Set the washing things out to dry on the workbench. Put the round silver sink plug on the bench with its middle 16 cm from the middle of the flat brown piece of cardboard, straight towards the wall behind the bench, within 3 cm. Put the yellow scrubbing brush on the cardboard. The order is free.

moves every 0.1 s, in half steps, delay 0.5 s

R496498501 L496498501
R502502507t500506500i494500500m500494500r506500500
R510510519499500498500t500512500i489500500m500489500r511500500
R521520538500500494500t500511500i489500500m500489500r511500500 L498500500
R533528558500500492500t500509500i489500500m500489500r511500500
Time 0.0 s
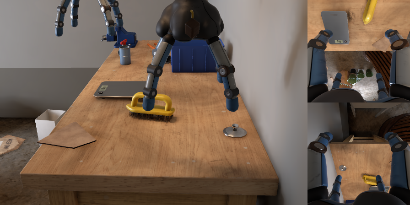C523 R519564411500600500436500577195t500390679i609500679m500609679r391500679e454486330 L454548515500600500564500423196t500610679i610500679m500390679r390500679e370514464

R540536568499502489500t500506500i489500500m500489500r511500500
R545540573499502487500t500505500i489500500m500489500r511500500
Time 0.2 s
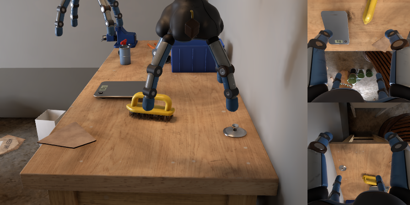C523 R519565411500600500436500577195t500391679i609500679m500609679r391500679e454486330 L454548515500600500564500423196t500610679i610500679m500390679r390500679e370514464

R546540578499500487500t500505500i489500500m500489500r511500500
R546540578499500487500t500507500i489500500m500489500r511500500
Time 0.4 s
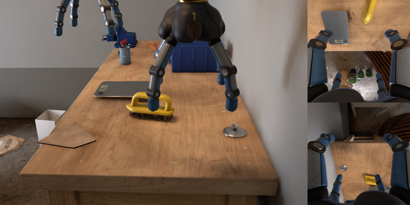C523 R521566414501600500436501577181t500399679i601500679m500601679r399500679e455487332 L453548515500600500564500423196t500610679i610500679m500390679r390500679e370514464

R545540575500500485500t500508500i489500500m500489500r511500500
R545540575500500485500t500508500i489500500m500489500r511500500
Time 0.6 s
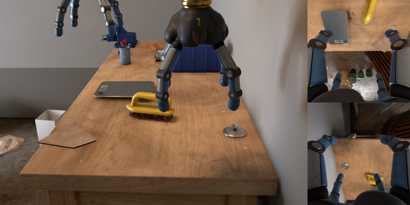C523 R526570421503600500436503577170t500405679i595500679m500595679r405500679e459488337 L454549515500600500564500423196t500610679i610500679m500390679r390500679e370514464

R545540575500500485500t500508500i489500500m500489500r511500500e532500585
R547540576500502485500t500509500i489500500m500489500r511500500e531498590
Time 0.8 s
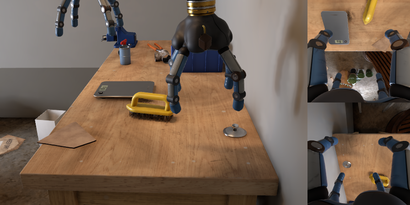C523 R531575429507600499437505577160t500408679i588500679m500588679r412500679e463490345 L454549515500600500564500423196t500610679i610500679m500390679r390500679e370514464

R544536571502502486500t500509500i488500500m500488500r512500500e523498586
R537532565501500488500t500509500i488500500m500488500r512500500
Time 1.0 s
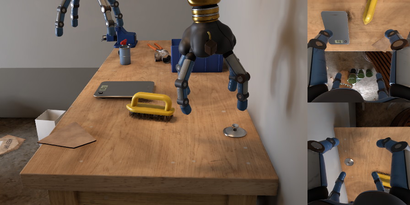C523 R537580438511599498437508577149t500412679i581500679m500581679r419500679e467491354 L454549515500600500564500423196t500610679i610500679m500390679r390500679e370514464

R527522548501500488500t500510500i488500500m500488500r512500500
R515512531501500490500t500511500i487500500m500487500r513500500
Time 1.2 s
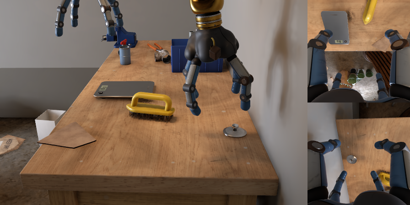C523 R542585446515599498437511577137t500417679i574500679m500574679r426500679e470491363 L454549515500600500564500423196t500610679i610500679m500390679r390500679e370514464

R509504515t500512500i494500500m500494500r506500500
R502500507t500512500i495500500m500495500r505500500
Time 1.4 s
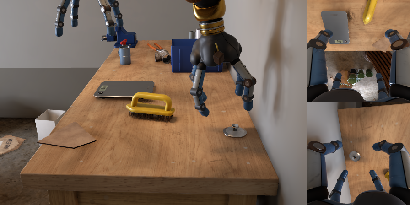C523 R548590454519598497438514577125t500423679i568500679m500568679r432500679e474491373 L454549515500600500564500423196t500610679i610500679m500390679r390500679e370514463

Rt500512500
Rt500508498i486500496m500486496r514500496
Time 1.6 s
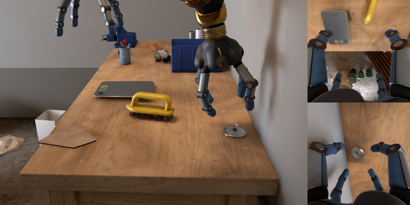C523 R552593461522597497439516577112t500429679i561500679m500561679r439500679e476491382 L454549515500600500564500423196t500610679i610500679m500390679r390500679e370514463

Rt500502500i499500500m500499500r501500500
Rt500502500
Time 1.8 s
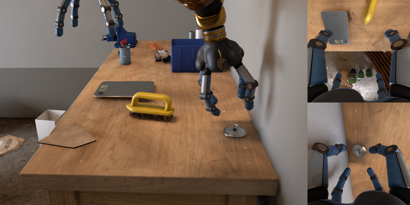C523 R554595464525597497439518577097t500436679i553500679m500553679r447500679e476491386 L454549515500600500564500423196t500610679i610500679m500390679r390500679e370514463

R496498501
hold
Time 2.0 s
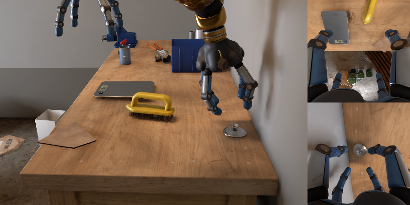C523 R554595464525597497440518578088t500444679i551500679m500552679r448500679e477491388 L454548515500600500564500423196t500610679i610500679m500390679r390500679e370514463

Ri501500500m500501500r499500500
R494494499
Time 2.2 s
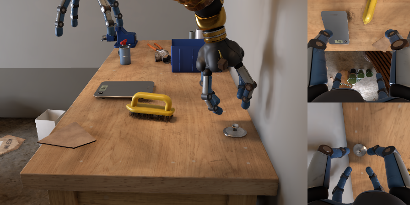C523 R554595464526597497440518578076t500449678i545500678m500545678r455500678e477491387 L454549515500600500564500423196t500610679i610500679m500390679r390500679e370514463

hold
hold
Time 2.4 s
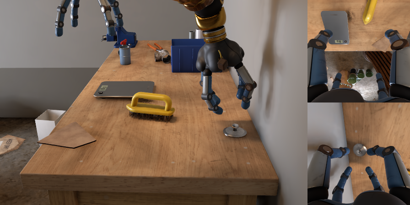C523 R554595464526597497440518578079t500449679i548500679m500548679r452500679e477491387 L454549515500600500564500423196t500610679i610500679m500390679r390500679e370514463

R496498501
hold
Rt500502500i497500500m500497500r503500500
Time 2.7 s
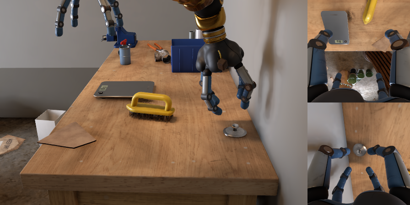C523 R554595464526597497440518578079t500451679i550500679m500550679r450500679e476491387 L454549515500600500564500423196t500610679i610500679m500390679r390500679e370514463

R500508500t500508500i492500500m500492500r508500500
R504522499t500512500i487500500m500487500r513500500
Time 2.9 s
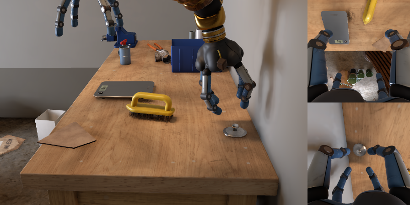C523 R554595464526597497440518578079t500451679i550500679m500550679r450500679e476491387 L454549515500600500564500423196t500610679i610500679m500390679r390500679e370514463

R510540501t500512500i487500500m500487500r513500500
R515554500t500512500i487500500m500487500r513500500
R513556499t500512500i487500500m500487500r513500500
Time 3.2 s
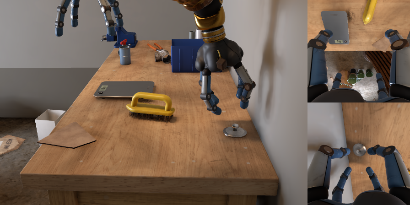C523 R554595464526597497440518578079t500451679i550500679m500550679r450500679e476491387 L454549515500600500564500423196t500610679i610500679m500390679r390500679e370514463

R511548499t500512500i487500500m500487500r513500500
R508534500t500512500i486500499m500486499r514500499
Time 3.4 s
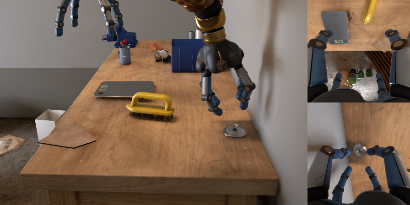C523 R554596464526597497440518578070t500456679i545500679m500545679r455500679e476491388 L454548515500600500564500423196t500610679i610500679m500390679r390500679e370514463

R502520499t500502499i496500498m500496498r504500498
R499508498t500505497i492500496m500492496r508500496
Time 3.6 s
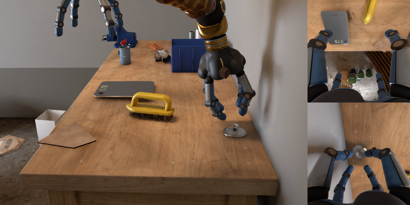C523 R556602464525597497439518577054t500464679i537500679m500537679r463500679e476492391 L454548515500600500564500423196t500610679i610500679m500390679r390500679e370514463

Rt500507496i490500495m500490495r510500495
Rt500507498
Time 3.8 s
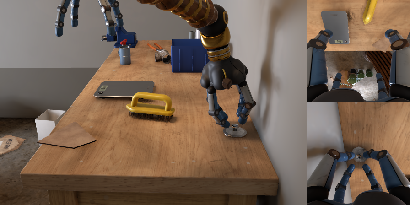C523 R558609464525597497439518577039t500471679i530500680m500530680r470500680e475492397 L454549515500600500564500423196t500610679i610500679m500390679r390500679e370514463

hold
Ri493500497
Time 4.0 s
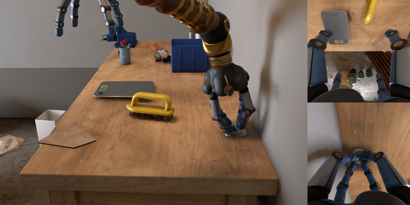C523 R559612464525597497439518578024t500478679i522500679m500522679r478500679e475493402 L454549515500600500564500423196t500610679i610500679m500390679r390500679e370514463

hold
R496494501
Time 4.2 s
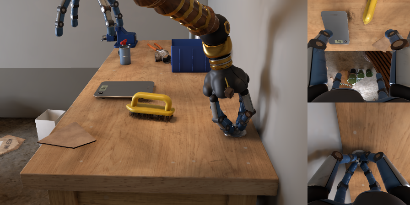C523 R559613464525597497439518578020t500479677i520500677m500519677r481500677e474493403 L454549515500600500564500423196t500610679i610500679m500390679r390500679e370514463

R494482500t500505498
R492466500
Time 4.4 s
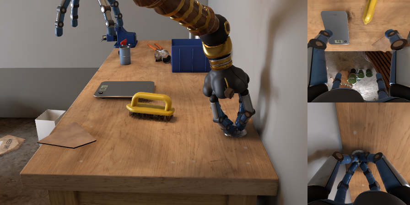C523 R559613464526597497440518578017t500481678i518500677m500518677r482500677e474493403 L454548515500600500564500423196t500610679i610500679m500390679r390500679e370514463

R469454500e506496454
R442450500
R415460501
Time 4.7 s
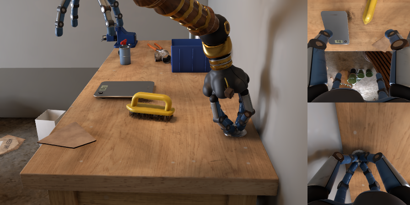C523 R559613464526597497440518578017t500481678i518500677m500518677r482500677e474493403 L454549515500600500564500423196t500610679i610500679m500390679r390500679e370514463

R398474503
R389488507 L496498501
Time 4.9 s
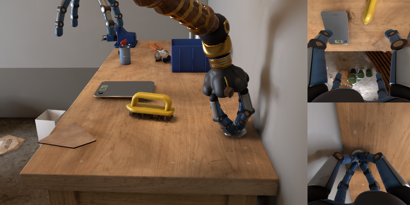C523 R559612464526597497440518578017t500481678i518500678m500518677r482500677e475493402 L454549515500600500564500423196t500610679i610500679m500390679r390500679e370514463

R387496506
R387500506e465528468
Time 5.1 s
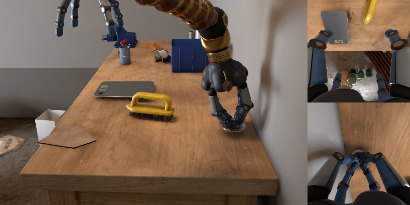C523 R557607464526597497440518578017t500481678i518500678m500518677r482500677e475493396 L454549515500600500564500423196t500610679i610500679m500390679r390500679e370514463

R387500504e466526473
R388500502e463526476
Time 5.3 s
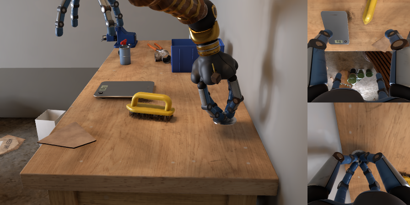C523 R548602464526596497440519578017t500481678i518500678m500518677r482500677e473495387 L454549515500600500564500423196t500610679i610500679m500390679r390500679e370514463

R386502504
R387504504
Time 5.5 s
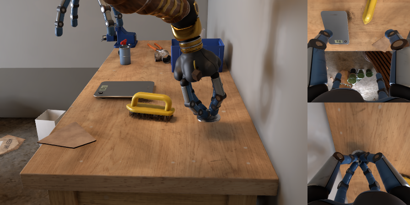C523 R537601464527596498440518578017t500481678i518500678m500518677r482500677e468499380 L454548515500600500564500423196t500610679i610500679m500390679r390500679e370514463

R387508504
R396516504
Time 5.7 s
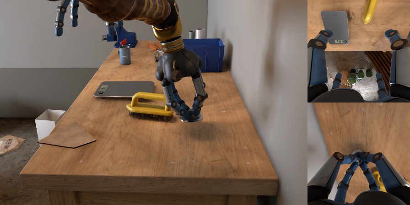C523 R524601465527596498440518578017t500481678i518500678m500518677r482500677e464502376 L454548515500600500564500423196t500610679i610500679m500390679r390500679e370514463

R408526503
R433536504
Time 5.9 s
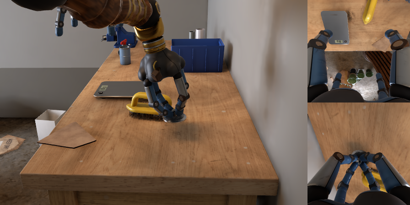C523 R512601465527596498440518578017t500481678i518500678m500518677r482500677e459505372 L454548515500600500564500423196t500610679i610500679m500390679r390500679e370514463

R458542502
R479538501
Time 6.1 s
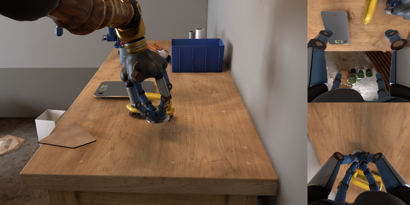C523 R500601466526596498440518578017t500481678i518500678m500518677r482500677e454508369 L454548515500600500564500423196t500610679i610500679m500390679r390500679e370514463

R490526499i492501496r506499497
R496512499
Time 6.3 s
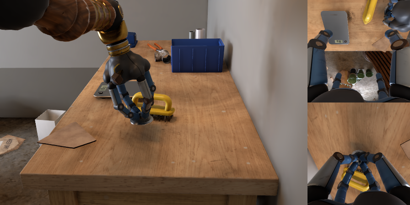C523 R489603466526596498440518578017t500481678i518500678m500518677r482500677e450511368 L454548515500600500564500423196t500610679i610500679m500390679r390500679e370514463

hold
hold
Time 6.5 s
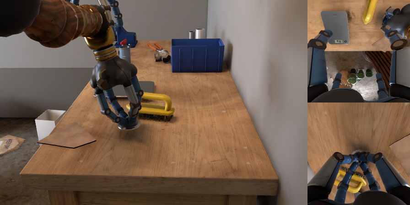C523 R481607466526596498440518578017t500481678i518500678m500518677r482500677e447513368 L454548515500600500564500423196t500610679i610500679m500390679r390500679e370514463

Rt500503498i496501498m500496498r503500498 L484498514e502498500
R498496501t500501500i499500500m500499500r501500500 L471498532e500498498
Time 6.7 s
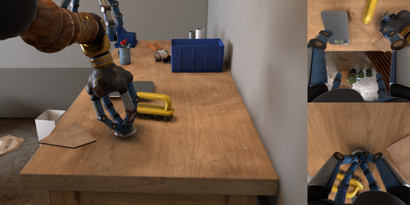C523 R479611466526597497440518578017t500481678i518500678m500518677r482500677e446514369 L454548515500600500564500423196t500610679i610500679m500390679r390500679e370514463

R498494501t500499500i501500500m500501500r499500500 L461500542e501498496
R498490500t500498500i502500500m500502500r499500500 L458498545e503498497
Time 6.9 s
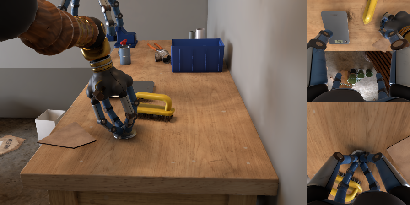C523 R479613466526597497440518578017t500481678i518500677m500518677r482500677e445514370 L454548515500600500564500423196t500610679i610500679m500390679r390500679e370514463

R498476500t500498499i502500499m500502499r498500499 L465498539e504498501
R499460504500502500500t500497500i503500500m500503500r497500500 L477498525e506496501
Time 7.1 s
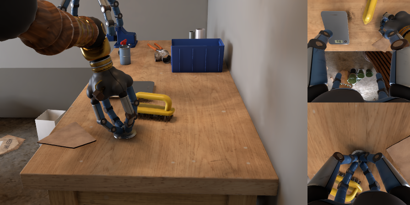C523 R479613466526597497440518578017t500481678i518500677m500518677r482500677e445514370 L454548515500600500564500423196t500610679i610500679m500390679r390500679e370514463

R507440514501506504500t500492501i508500501m500509501r491500501 L487500511
R518424525504510509500t500486501i514500501m500514501r485500501
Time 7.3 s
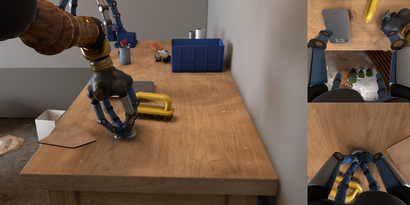C523 R479613466526597497440518578018t500481678i518500678m500518678r481500677e445514370 L451548518500600500564500423196t500610679i610500679m500390679r390500679e370514463

R534422544503514513500t500483500i518500501m500518501r481500501
R545430559502518515500t500482500i520500501m500520501r480500501
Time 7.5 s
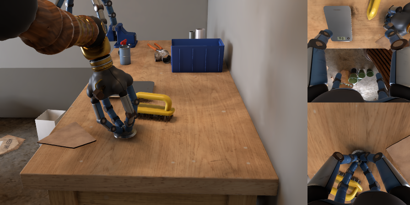C523 R479612466526597497440518578020t500480678i520500678m500520678r481500678e446514370 L447548523500600500564500423196t500610679i610500679m500390679r390500679e369514463

R549442568504518516500t500482500i520500501m500520501r480500501
R553450569504518516500t500482500i520500500m500520500r481500500
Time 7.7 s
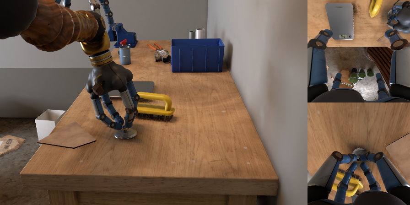C523 R479608467526597497440518578022t500478678i521500677m500521677r480500677e446514369 L444548526500600500564500423196t500610679i610500679m500390679r390500679e369514463

R552456565505518514500t500484500i518500500m500517500r483500500
R543464556505516514500
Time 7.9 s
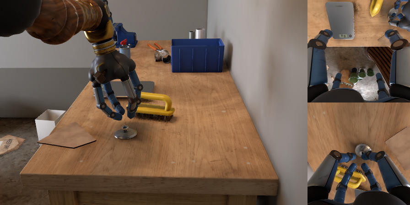C523 R481600469522597498442515580036t500471679i527500678m500527678r473500678e448513370 L444548527500600500564500423196t500610679i610500679m500390679r390500679e369514463

R531474541506514510500i506500500
R516482525505510505500
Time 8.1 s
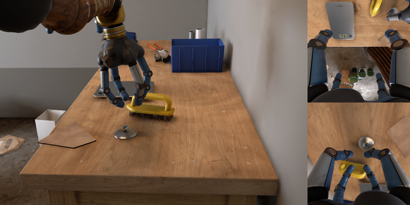C523 R486592475516599497447511584059t500460679i538500679m500539678r461500678e451512377 L444548526500600500564500423196t500610679i610500679m500390679r390500679e369514463

R508490510503504503500
R501496504m500501500
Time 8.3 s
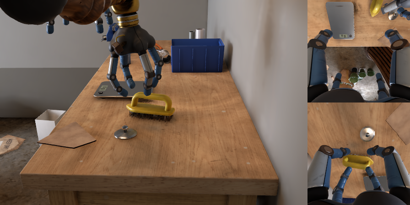C523 R492587483509600497453507588083t500448679i550500679m500551679r449500679e455510385 L444549527500600500564500423196t500610679i610500679m500390679r390500679e369514463

hold
hold
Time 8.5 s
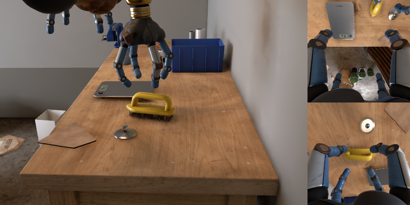C523 R497583490503600498458503591100t500439679i560500679m500560679r440500679e460507393 L444549527500600500564500423196t500610679i610500679m500390679r390500679e369514463

hold
hold
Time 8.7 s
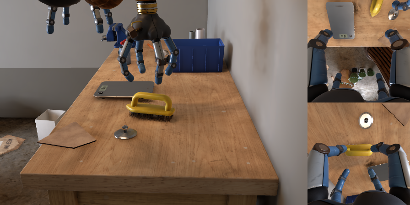C523 R499581493501600499462501592103t500438679i562500679m500561679r438500679e462506396 L444549527500600500564500423196t500610679i610500679m500390679r390500679e369514463

hold
R498498500 L494496500
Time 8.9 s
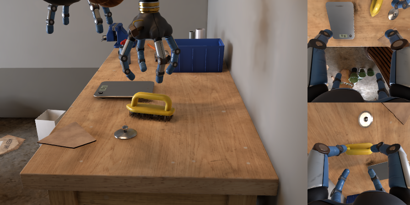C523 R500581494500600500462500593104t500438679i562500679m500562679r438500679e462506396 L444548527500600500564500423196t500610679i610500679m500390679r390500679e369514463

hold
hold
hold
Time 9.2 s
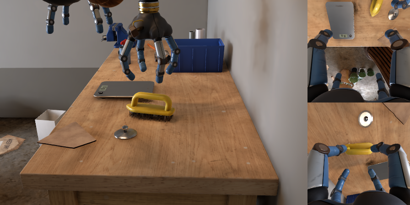C523 R500581494500600500462500593104t500438679i562500679m500562679r438500679e462506396 L444549527500600500564500423196t500610679i610500679m500390679r390500679e369514463

R498510500t500505500i494500500m500494500r505500500
R498526500t500511500i489500500m500489500r511500500
R498544501t500512500i488500500m500488500r512500500
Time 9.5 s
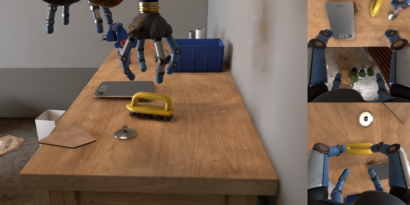C523 R500581494500600500462500593104t500438679i562500679m500562679r438500679e462506396 L444548527500600500564500423196t500610679i610500679m500390679r390500679e369514463

R498556501500498500500t500512500i488500500m500488500r512500500
R496556501t500512500i488500500m500488500r512500500
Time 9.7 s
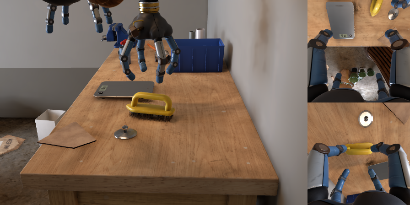C523 R500581494500600500462500593104t500438679i562500679m500562679r438500679e462506396 L443548527500600500564500423196t500610679i610500679m500390679r390500679e369514463

R496548501500498498500t500512500i487500500m500488500r512500500
R498534500t500512500i487500500m500488500r512500500e501498511
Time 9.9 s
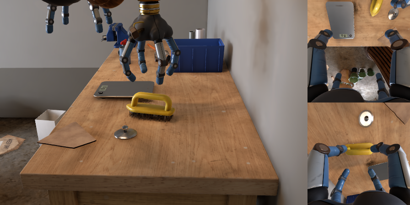C523 R500583494500600500462500593099t500441679i559500679m500559679r440500679e462506396 L443548527500600500564500423196t500610679i610500679m500390679r390500679e369514463

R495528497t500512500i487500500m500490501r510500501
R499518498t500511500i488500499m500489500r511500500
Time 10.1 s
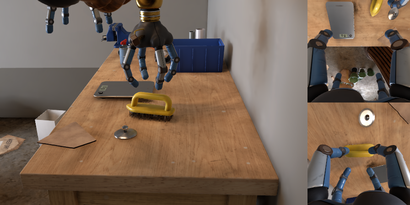C523 R500589494500600500462500592082t500449679i551500679m500552679r449500679e461507397 L443548527500600500564500423196t500610679i610500679m500390679r390500679e369514463

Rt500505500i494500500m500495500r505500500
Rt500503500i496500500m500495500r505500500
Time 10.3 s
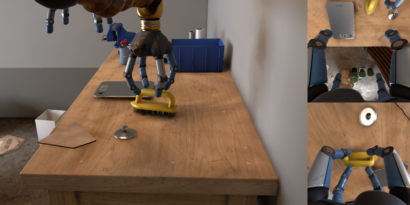C523 R500595494500600500461500592068t500457679i544500679m500544679r456500679e460508399 L444548527500600500564500423196t500610679i610500679m500390679r390500679e369514463

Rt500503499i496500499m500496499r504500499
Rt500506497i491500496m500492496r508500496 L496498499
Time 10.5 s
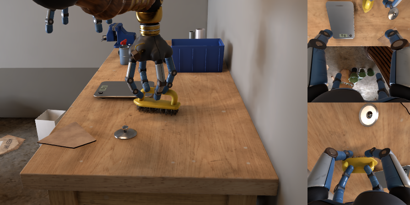C523 R500598494500600500461500592053t500464679i537500679m500537679r463500679e459508399 L443548527500600500564500423196t500610679i610500679m500390679r390500679e369514463

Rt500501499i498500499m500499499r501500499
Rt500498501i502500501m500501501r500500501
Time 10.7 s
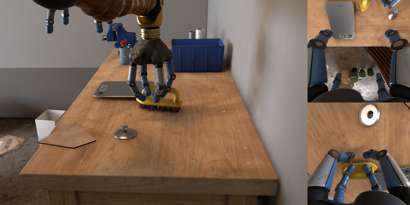C523 R500600494500600500461500592040t500471679i529500679m500531679r469500679e459508400 L444548527500600500564500423196t500610679i610500679m500390679r390500679e369514463

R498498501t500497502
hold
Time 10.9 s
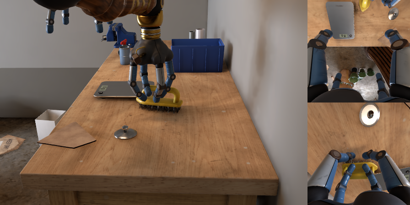C523 R500599494500600500461500592037t500472679i528500679m500529679r471500679e459508400 L444548527500600500564500423196t500610679i610500679m500390679r390500679e369514463

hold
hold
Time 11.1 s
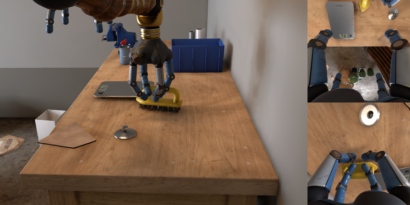C523 R500599494500600500461500592029t500476677i523500677m500525677r475500677e459508400 L444548527500600500564500423196t500610679i610500679m500390679r390500679e369514463

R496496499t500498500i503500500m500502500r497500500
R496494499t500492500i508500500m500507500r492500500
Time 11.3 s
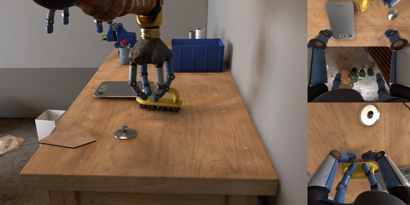C523 R500599494500600500461500592033t500474678i525500678m500527678r474500678e459508400 L444548527500600500564500423196t500610679i610500679m500390679r390500679e369514463

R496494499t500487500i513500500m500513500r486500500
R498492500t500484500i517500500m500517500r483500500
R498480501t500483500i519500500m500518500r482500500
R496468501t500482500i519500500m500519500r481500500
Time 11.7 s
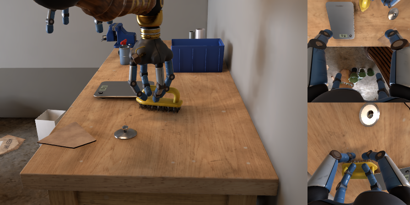C523 R500599494500600500461500592034t500473679i526500679m500527679r474500679e459508400 L444548527500600500564500423196t500610679i610500679m500390679r390500679e369514463

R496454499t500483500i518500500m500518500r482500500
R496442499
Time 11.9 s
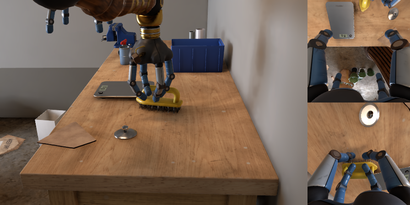C523 R500599494500600500461500592039t500470679i529500679m500529679r471500679e459508400 L444548527500600500564500423196t500610679i610500679m500390679r390500679e369514463

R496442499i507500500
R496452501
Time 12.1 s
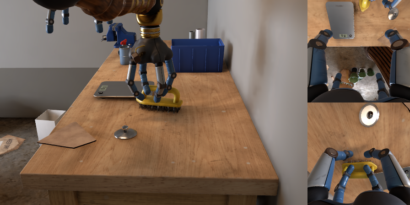C523 R500598494500600500461500592058t500460679i538500679m500538679r461500679e459508399 L444548527500600500564500423196t500610679i610500679m500390679r390500679e369514463

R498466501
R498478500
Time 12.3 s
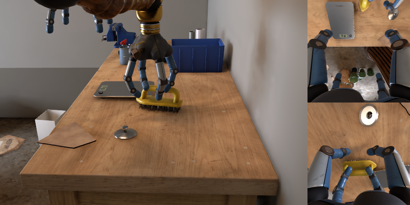C523 R500595494500600500461500592080t500449679i550500679m500549679r450500679e460507399 L444548527500600500564500423196t500610679i610500679m500390679r390500679e369514463

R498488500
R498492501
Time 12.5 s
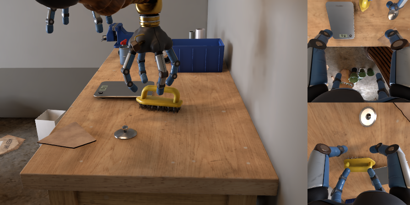C523 R500589494501600500461500592100t500440679i559500679m500559679r440500679e460507397 L444548527500600500564500423196t500610679i610500679m500390679r390500679e369514463

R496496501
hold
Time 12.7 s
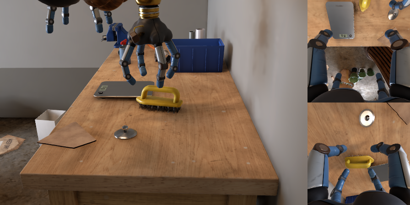C523 R500583494501600500461500592104t500438679i562500679m500562679r438500679e461506396 L444548527500600500564500423196t500610679i610500679m500390679r390500679e369514463

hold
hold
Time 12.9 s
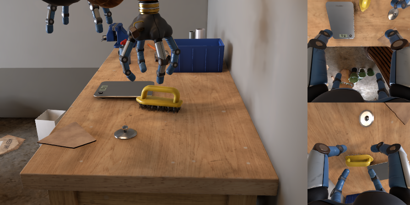C523 R500581494500600500461500592104t500438679i562500679m500562679r438500679e462506396 L444548527500600500564500423196t500610679i610500679m500390679r390500679e369514463

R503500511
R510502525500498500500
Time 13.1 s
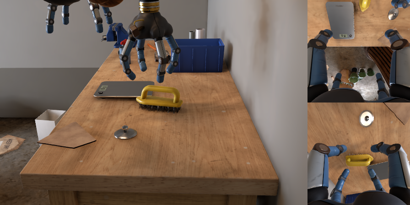C523 R500581494500600500461500592104t500438679i562500679m500562679r438500679e462506396 L444548527500600500564500423196t500610679i610500679m500390679r390500679e369514463

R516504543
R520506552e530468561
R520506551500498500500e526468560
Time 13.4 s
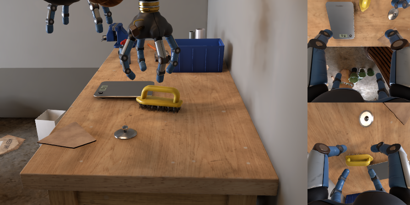C523 R500580494500600500461500592104t500438679i562500679m500562679r438500679e462506396 L444548527500600500564500423196t500610679i610500679m500390679r390500679e369514463

R518504542
R512502528
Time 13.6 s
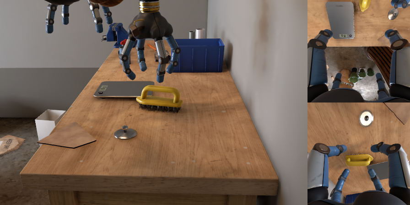C523 R501581495500600500461500592104t500438679i562500679m500562679r438500679e463505397 L444548527500600500564500423196t500610679i610500679m500390679r390500679e369514463

R504498516
R500498508
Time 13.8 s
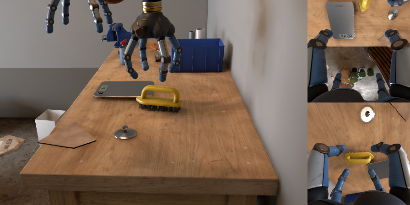C523 R503581499500600500460500592104t500438679i562500679m500562679r438500679e465503402 L444548527500600500564500423196t500610679i610500679m500390679r390500679e369514463

R499498504
hold
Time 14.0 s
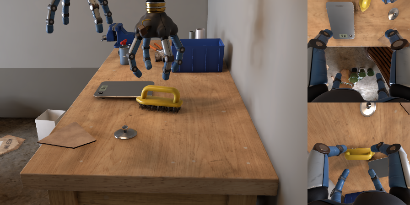C523 R505583505499600499459501591104t500438679i562500679m500562679r438500679e468499409 L444548527500600500564500423196t500610679i610500679m500390679r390500679e369514463

hold
hold
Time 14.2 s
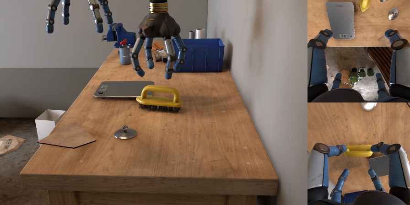C523 R507583509499600499459500591104t500438679i562500679m500562679r438500679e468498413 L444548527500600500564500423196t500610679i610500679m500390679r390500679e369514463

R496518499t500506500i495500500m500495500r505500500
R498538500t500512500i489500500m500489500r511500500
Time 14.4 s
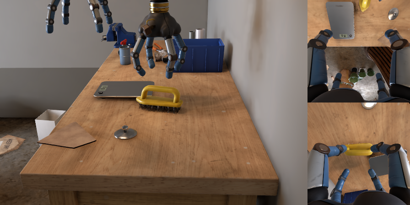C523 R507583510499600500459500591104t500438679i562500679m500562679r438500679e469497414 L444548527500600500564500423196t500610679i610500679m500390679r390500679e369514463

R498554501t500512500i488500500m500488500r512500500
R498560501t500513500i488500500m500488500r512500500
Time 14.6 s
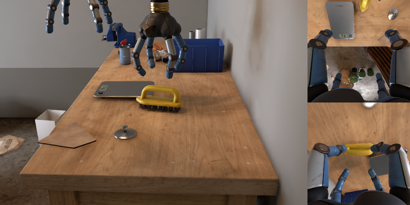C523 R508583510500600500459500591104t500438679i562500679m500562679r438500679e469497414 L444548527500600500564500423196t500610679i610500679m500390679r390500679e369514463

R496552501500498498500t500513500i488500500m500488500r512500500
R498534500t500513500i488500500m500488500r512500500
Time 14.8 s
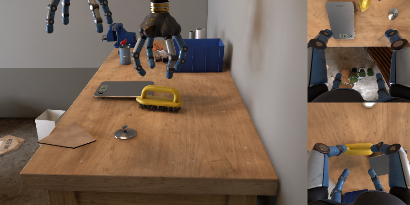C523 R508584510500600500459500591104t500438679i562500679m500562679r438500679e469497414 L444548527500600500564500423196t500610679i610500679m500390679r390500679e369514463

R498514500500500498500t500513500i488500500m500488500r512500500
Rt500513500i488500500m500488500r512500500
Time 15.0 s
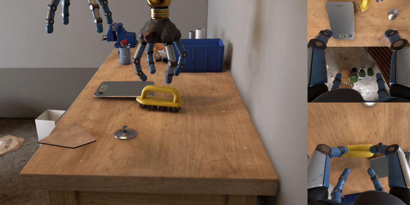C523 R508589510499600500459500591089t500446679i555500679m500555679r445500679e468498415 L444548527500600500564500423196t500610679i610500679m500390679r390500679e369514463

Rt500501500i488500500m500488500r512500500
Rt500503499i496500499m500496499r504500499
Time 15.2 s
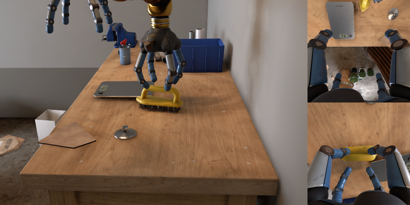C523 R508596510499600499459500591075t500454679i549500679m500548679r452500679e466499418 L444548527500600500564500423196t500610679i610500679m500390679r390500679e369514463

Rt500507497i493500497m500493497r507500497
Rt500512495i489500494m500490494r511500494
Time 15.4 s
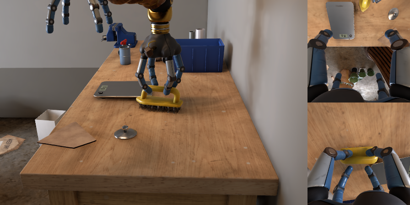C523 R508600510500600499458500591059t500462679i541500679m500541679r459500679e465499419 L444548527500600500564500423196t500610679i610500679m500390679r390500679e369514463

Rt500510496i488500495m500489495r512499495
Ri491501496m501489495r511498495
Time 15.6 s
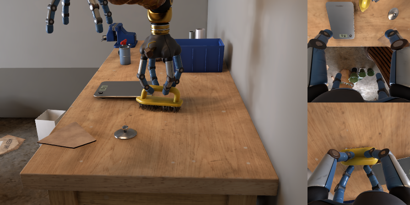C523 R508600510500600500459500591044t500470679i534500679m500534679r466500679e465499420 L444548527500600500564500423196t500610679i610500679m500390679r390500679e369514463

Ri493502497r510497496
Ri493503497m502491496
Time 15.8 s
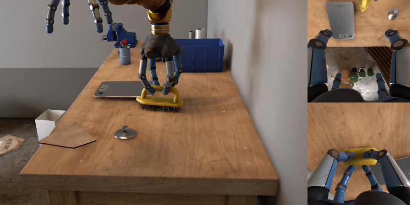C523 R508600510500600500459500591042t500469679i531500679m500531679r469500679e465499419 L444548527500600500564500423196t500610679i610500679m500390679r390500679e369514463

R496496499r510496495
hold
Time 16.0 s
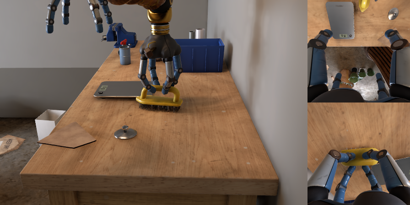C523 R508600510500600500459500591036t500473678i528499677m499529677r471502677e465499420 L444548527500600500564500423196t500610679i610500679m500390679r390500679e369514463

R496496501
Ri493504497
R496496499
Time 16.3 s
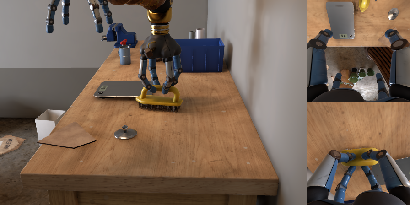C523 R508600510500600500459500591035t500473678i527499677m499528677r471502677e465499419 L444548527500600500564500423196t500610679i610500679m500390679r390500679e369514463

hold
R496488499i493505497r510495496
R494472499
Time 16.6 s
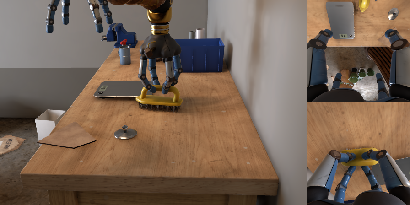C523 R508600510500600500459500591035t500473678i527499677m499528677r471502677e465500419 L444548527500600500564500423196t500610679i610500679m500390679r390500679e369514463

R482458489500502500500e510498478
R461450476500504500500
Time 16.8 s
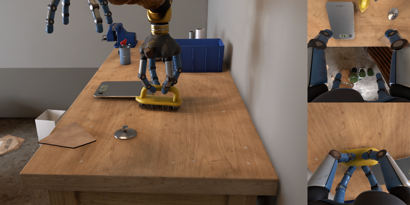C523 R508600510500600500459500591035t500473678i527499677m499528677r471502677e465500419 L444548527500600500564500423196t500610679i610500679m500390679r390500679e369514463

R438454459500508500500
R419468446500514500500
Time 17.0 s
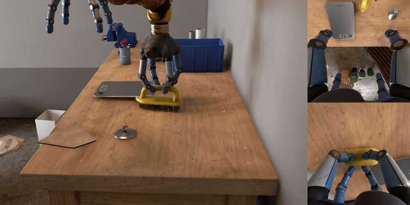C523 R508599510500600500459500591035t500473678i528499677m499528677r471502677e465500419 L444548527500600500564500423196t500610679i610500679m500390679r390500679e369514463

R408482439498518501500
R406492439498520501500i494506497m504491496r510494495e441548440
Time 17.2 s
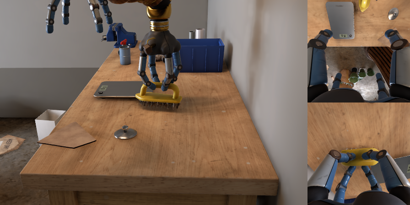C523 R507596510500600500459500591035t500473678i527499677m499528677r471502677e465500418 L444548527500600500564500423196t500610679i610500679m500390679r390500679e369514463

R406498441498520501500e434546444
R408500441498520501500e429542447
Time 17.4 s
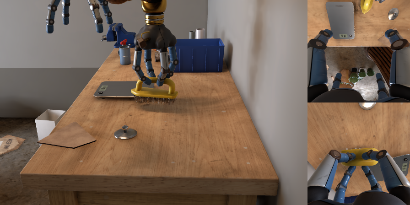C523 R502590507501600500461500592035t500473678i527499677m498528677r471502677e465501412 L444548527500600500564500423196t500610679i610500679m500390679r390500679e369514463

R410500442498520501500e451524442
R410498442498520501500e489498431
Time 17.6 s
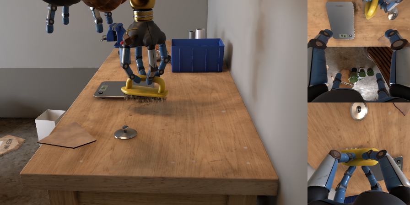C523 R493587500501600501466500594035t500473678i527499677m498528677r471502677e460507403 L444548527500600500564500423196t500610679i610500679m500390679r390500679e369514463

R408500439498520501500e514482427
R407504437497522503500e499488432
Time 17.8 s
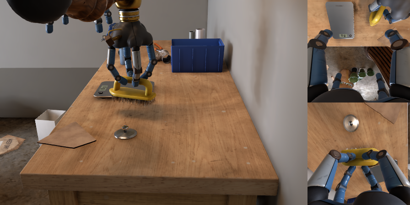C523 R483587493501600501474500597035t500473678i527500677m499528677r471502677e453513395 L443548527500600500564500423196t500610679i610500679m500390679r390500679e369514463

R409512438497522503500e474500440
R415520445497520503500
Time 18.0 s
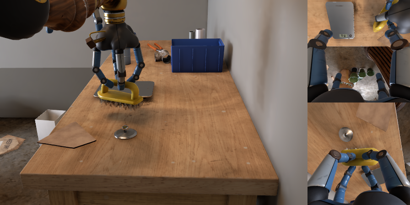C523 R473587487501600501481499598035t500473678i527500677m499528677r471502677e444518388 L444548527500600500564500423196t500610679i610500679m500390679r390500679e369514463

R431530456497516503500
R452540471498512501500
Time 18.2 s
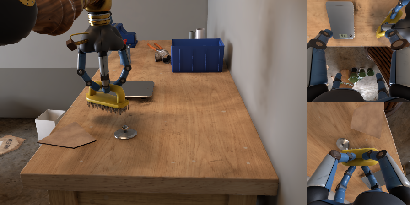C523 R464586481502600501489499599035t500473678i528500677m499528677r471502677e442518380 L443548527500600500564500423196t500610679i610500679m500390679r390500679e369514463

R473540483498508501500
R489532493500504502500
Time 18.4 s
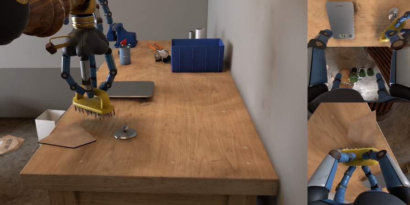C523 R454587474501600501498499600035t500473678i527500677m499528677r471502677e442517371 L444548527500600500564500423196t500610679i610500679m500390679r390500679e369514463

R496520499
R498508500t499508496i494507497m505491496r510493495
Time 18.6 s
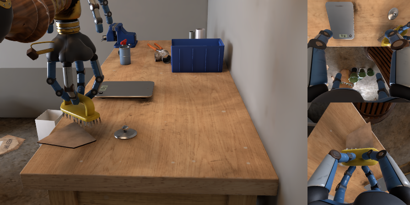C523 R445590468501600501505499600035t500473678i528500677m499528677r471502677e438517365 L444548526500600500564500423196t500610679i610500679m500390679r390500679e369514463

hold
hold
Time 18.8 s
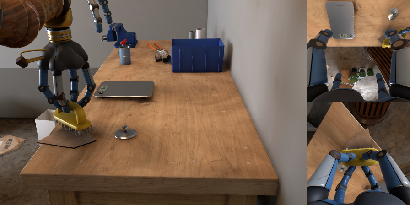C523 R441595465501600500509500600035t500473678i528500677m499528677r471502677e436517362 L443548527500600500564500423196t500610679i610500679m500390679r390500679e369514463

R496496499t499504498i497503499m503495498r506496498
Rt500501500i499500500m500499500r501500500
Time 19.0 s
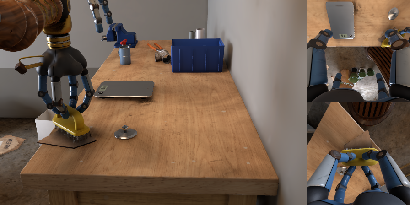C523 R441598465500600500510500599035t500473678i528500677m499528677r471502677e435517361 L444548527500600500564500423196t500610679i610500679m500390679r390500679e369514463

R498494501t500499500i501500500m500501500r499500500
R498490501t500498500i502500500m500501500r499499500
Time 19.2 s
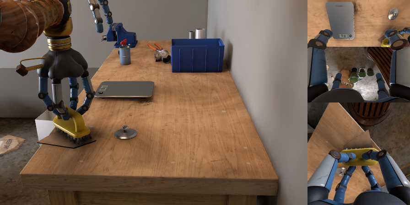C523 R441599465500600500510500600035t500473678i528500677m499529677r471501677e435517361 L444548527500600500564500423196t500610679i610500679m500390679r390500679e369514463

R496478499t500498500i503501500m501502500r498499500e496502501
R496464499t500497500i503501500m501503500r498499500
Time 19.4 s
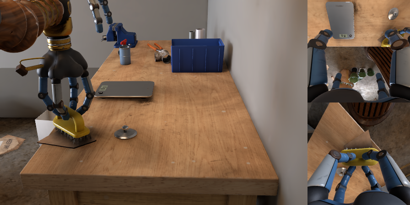C523 R441599465500600500510500600035t500474678i528500677m499529677r471501677e435517361 L444548527500600500564500423196t500610679i610500679m500390679r390500679e369514463

R493442496t500490500i509501500m501509500r491499500
R488426489t500485501i515500501m501515501r485499501
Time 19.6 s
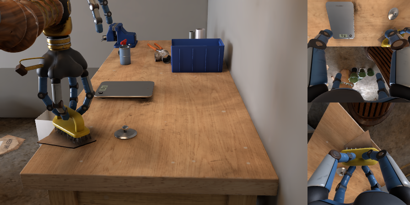C523 R441598465500600500510500600037t500473678i528499677m498529678r470502678e435517361 L444548527500600500564500423196t500610679i610500679m500390679r390500679e369514463

R485422480t500481500i519500501m501519501r481499500e506492485
R478426474t500481500i520500501m501520501r480499500e519484482
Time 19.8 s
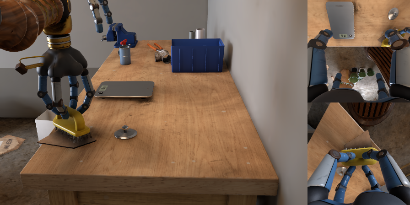C523 R441597465500600500510500600039t500471678i529499677m498530678r469502678e435517361 L444548527500600500564500423196t500610679i610500679m500390679r390500679e369514463

R474440471t500482500i520500501m500519500r481499500e538472481
R476454473i513500500m500512500r488499500e531476483
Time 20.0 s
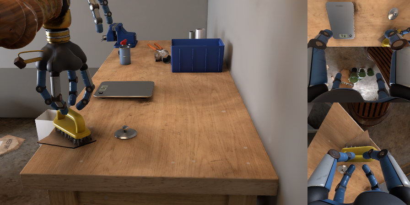C523 R440592465500600500510500600043t500470678i531500677m499532678r468502678e435517361 L444548527500600500564500423196t500610679i610500679m500390679r390500679e369514463

R482470481i507500500e521482489
R487482486r498500500e520484493
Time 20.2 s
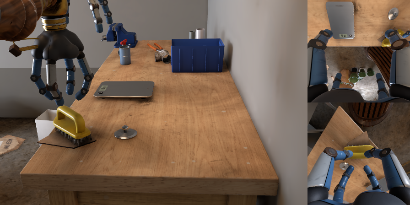C523 R439584463500600501510499600062t500459679i540500678m499541678r458501678e436516359 L444548527500600500564500423196t500610679i610500679m500390679r390500679e369514463

R491490494e513490499
hold
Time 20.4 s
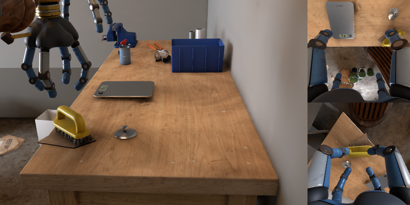C523 R437576460501600501510499600087t500447679i552500678m500553679r447500678e438514356 L444548527500600500564500423196t500610679i610500679m500390679r390500679e369514463

R496498499
hold
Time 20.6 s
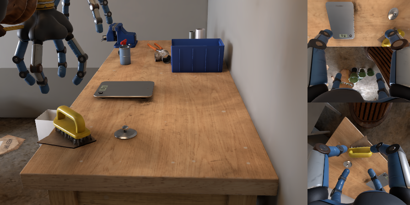C523 R435571457501600501510499600103t500439679i561500679m500561679r439500678e442511354 L444548527500600500564500423196t500610679i610500679m500390679r390500679e369514463

hold
hold
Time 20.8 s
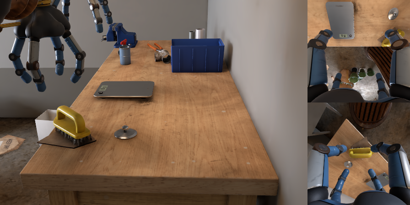C523 R434570456501600501510499600104t500438679i562500679m500562679r438500678e444509353 L444548527500600500564500423196t500610679i610500679m500390679r390500679e369514463

R498500501
R498502501
hold
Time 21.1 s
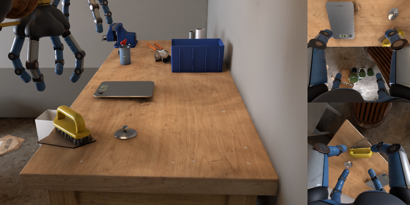C523 R434570456500600500510500600104t500438679i562500679m500562679r438500678e444509353 L444548527500600500564500423196t500610679i610500679m500390679r390500679e369514463

hold
hold
hold
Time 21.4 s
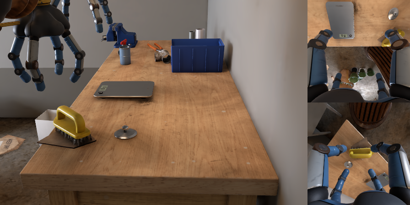C523 R434570456500600500510500600104t500438679i562500679m500562679r438500678e444509353 L444548527500600500564500423196t500610679i610500679m500390679r390500679e369514463

hold
hold
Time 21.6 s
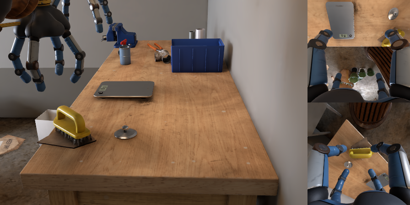C523 R434570456500600500510500600104t500438679i562500679m500562679r438500678e444509353 L444548527500600500564500423196t500610679i610500679m500390679r390500679e369514463

hold
hold
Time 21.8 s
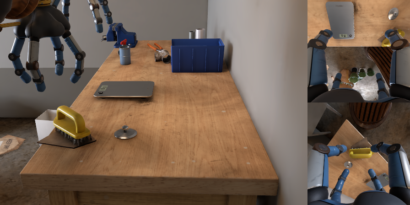C523 R434570456500600500510500600104t500438679i562500679m500562679r438500678e444509353 L444548527500600500564500423196t500610679i610500679m500390679r390500679e369514463

hold
hold
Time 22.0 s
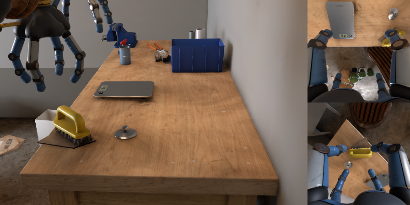C523 R434570456500600500510500600104t500438679i562500679m500562679r438500678e444509353 L444548527500600500564500423196t500610679i610500679m500390679r390500679e369514463

hold
hold
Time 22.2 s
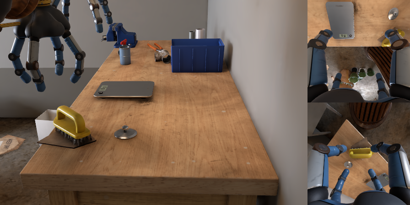C523 R434570456500600500510500600104t500438679i562500679m500562679r438500678e444509353 L444548527500600500564500423196t500610679i610500679m500390679r390500679e369514463

hold
hold
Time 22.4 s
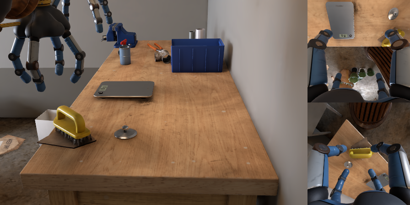C523 R434570456500600500510500600104t500438679i562500679m500562679r438500678e444509353 L444548527500600500564500423196t500610679i610500679m500390679r390500679e369514463

done
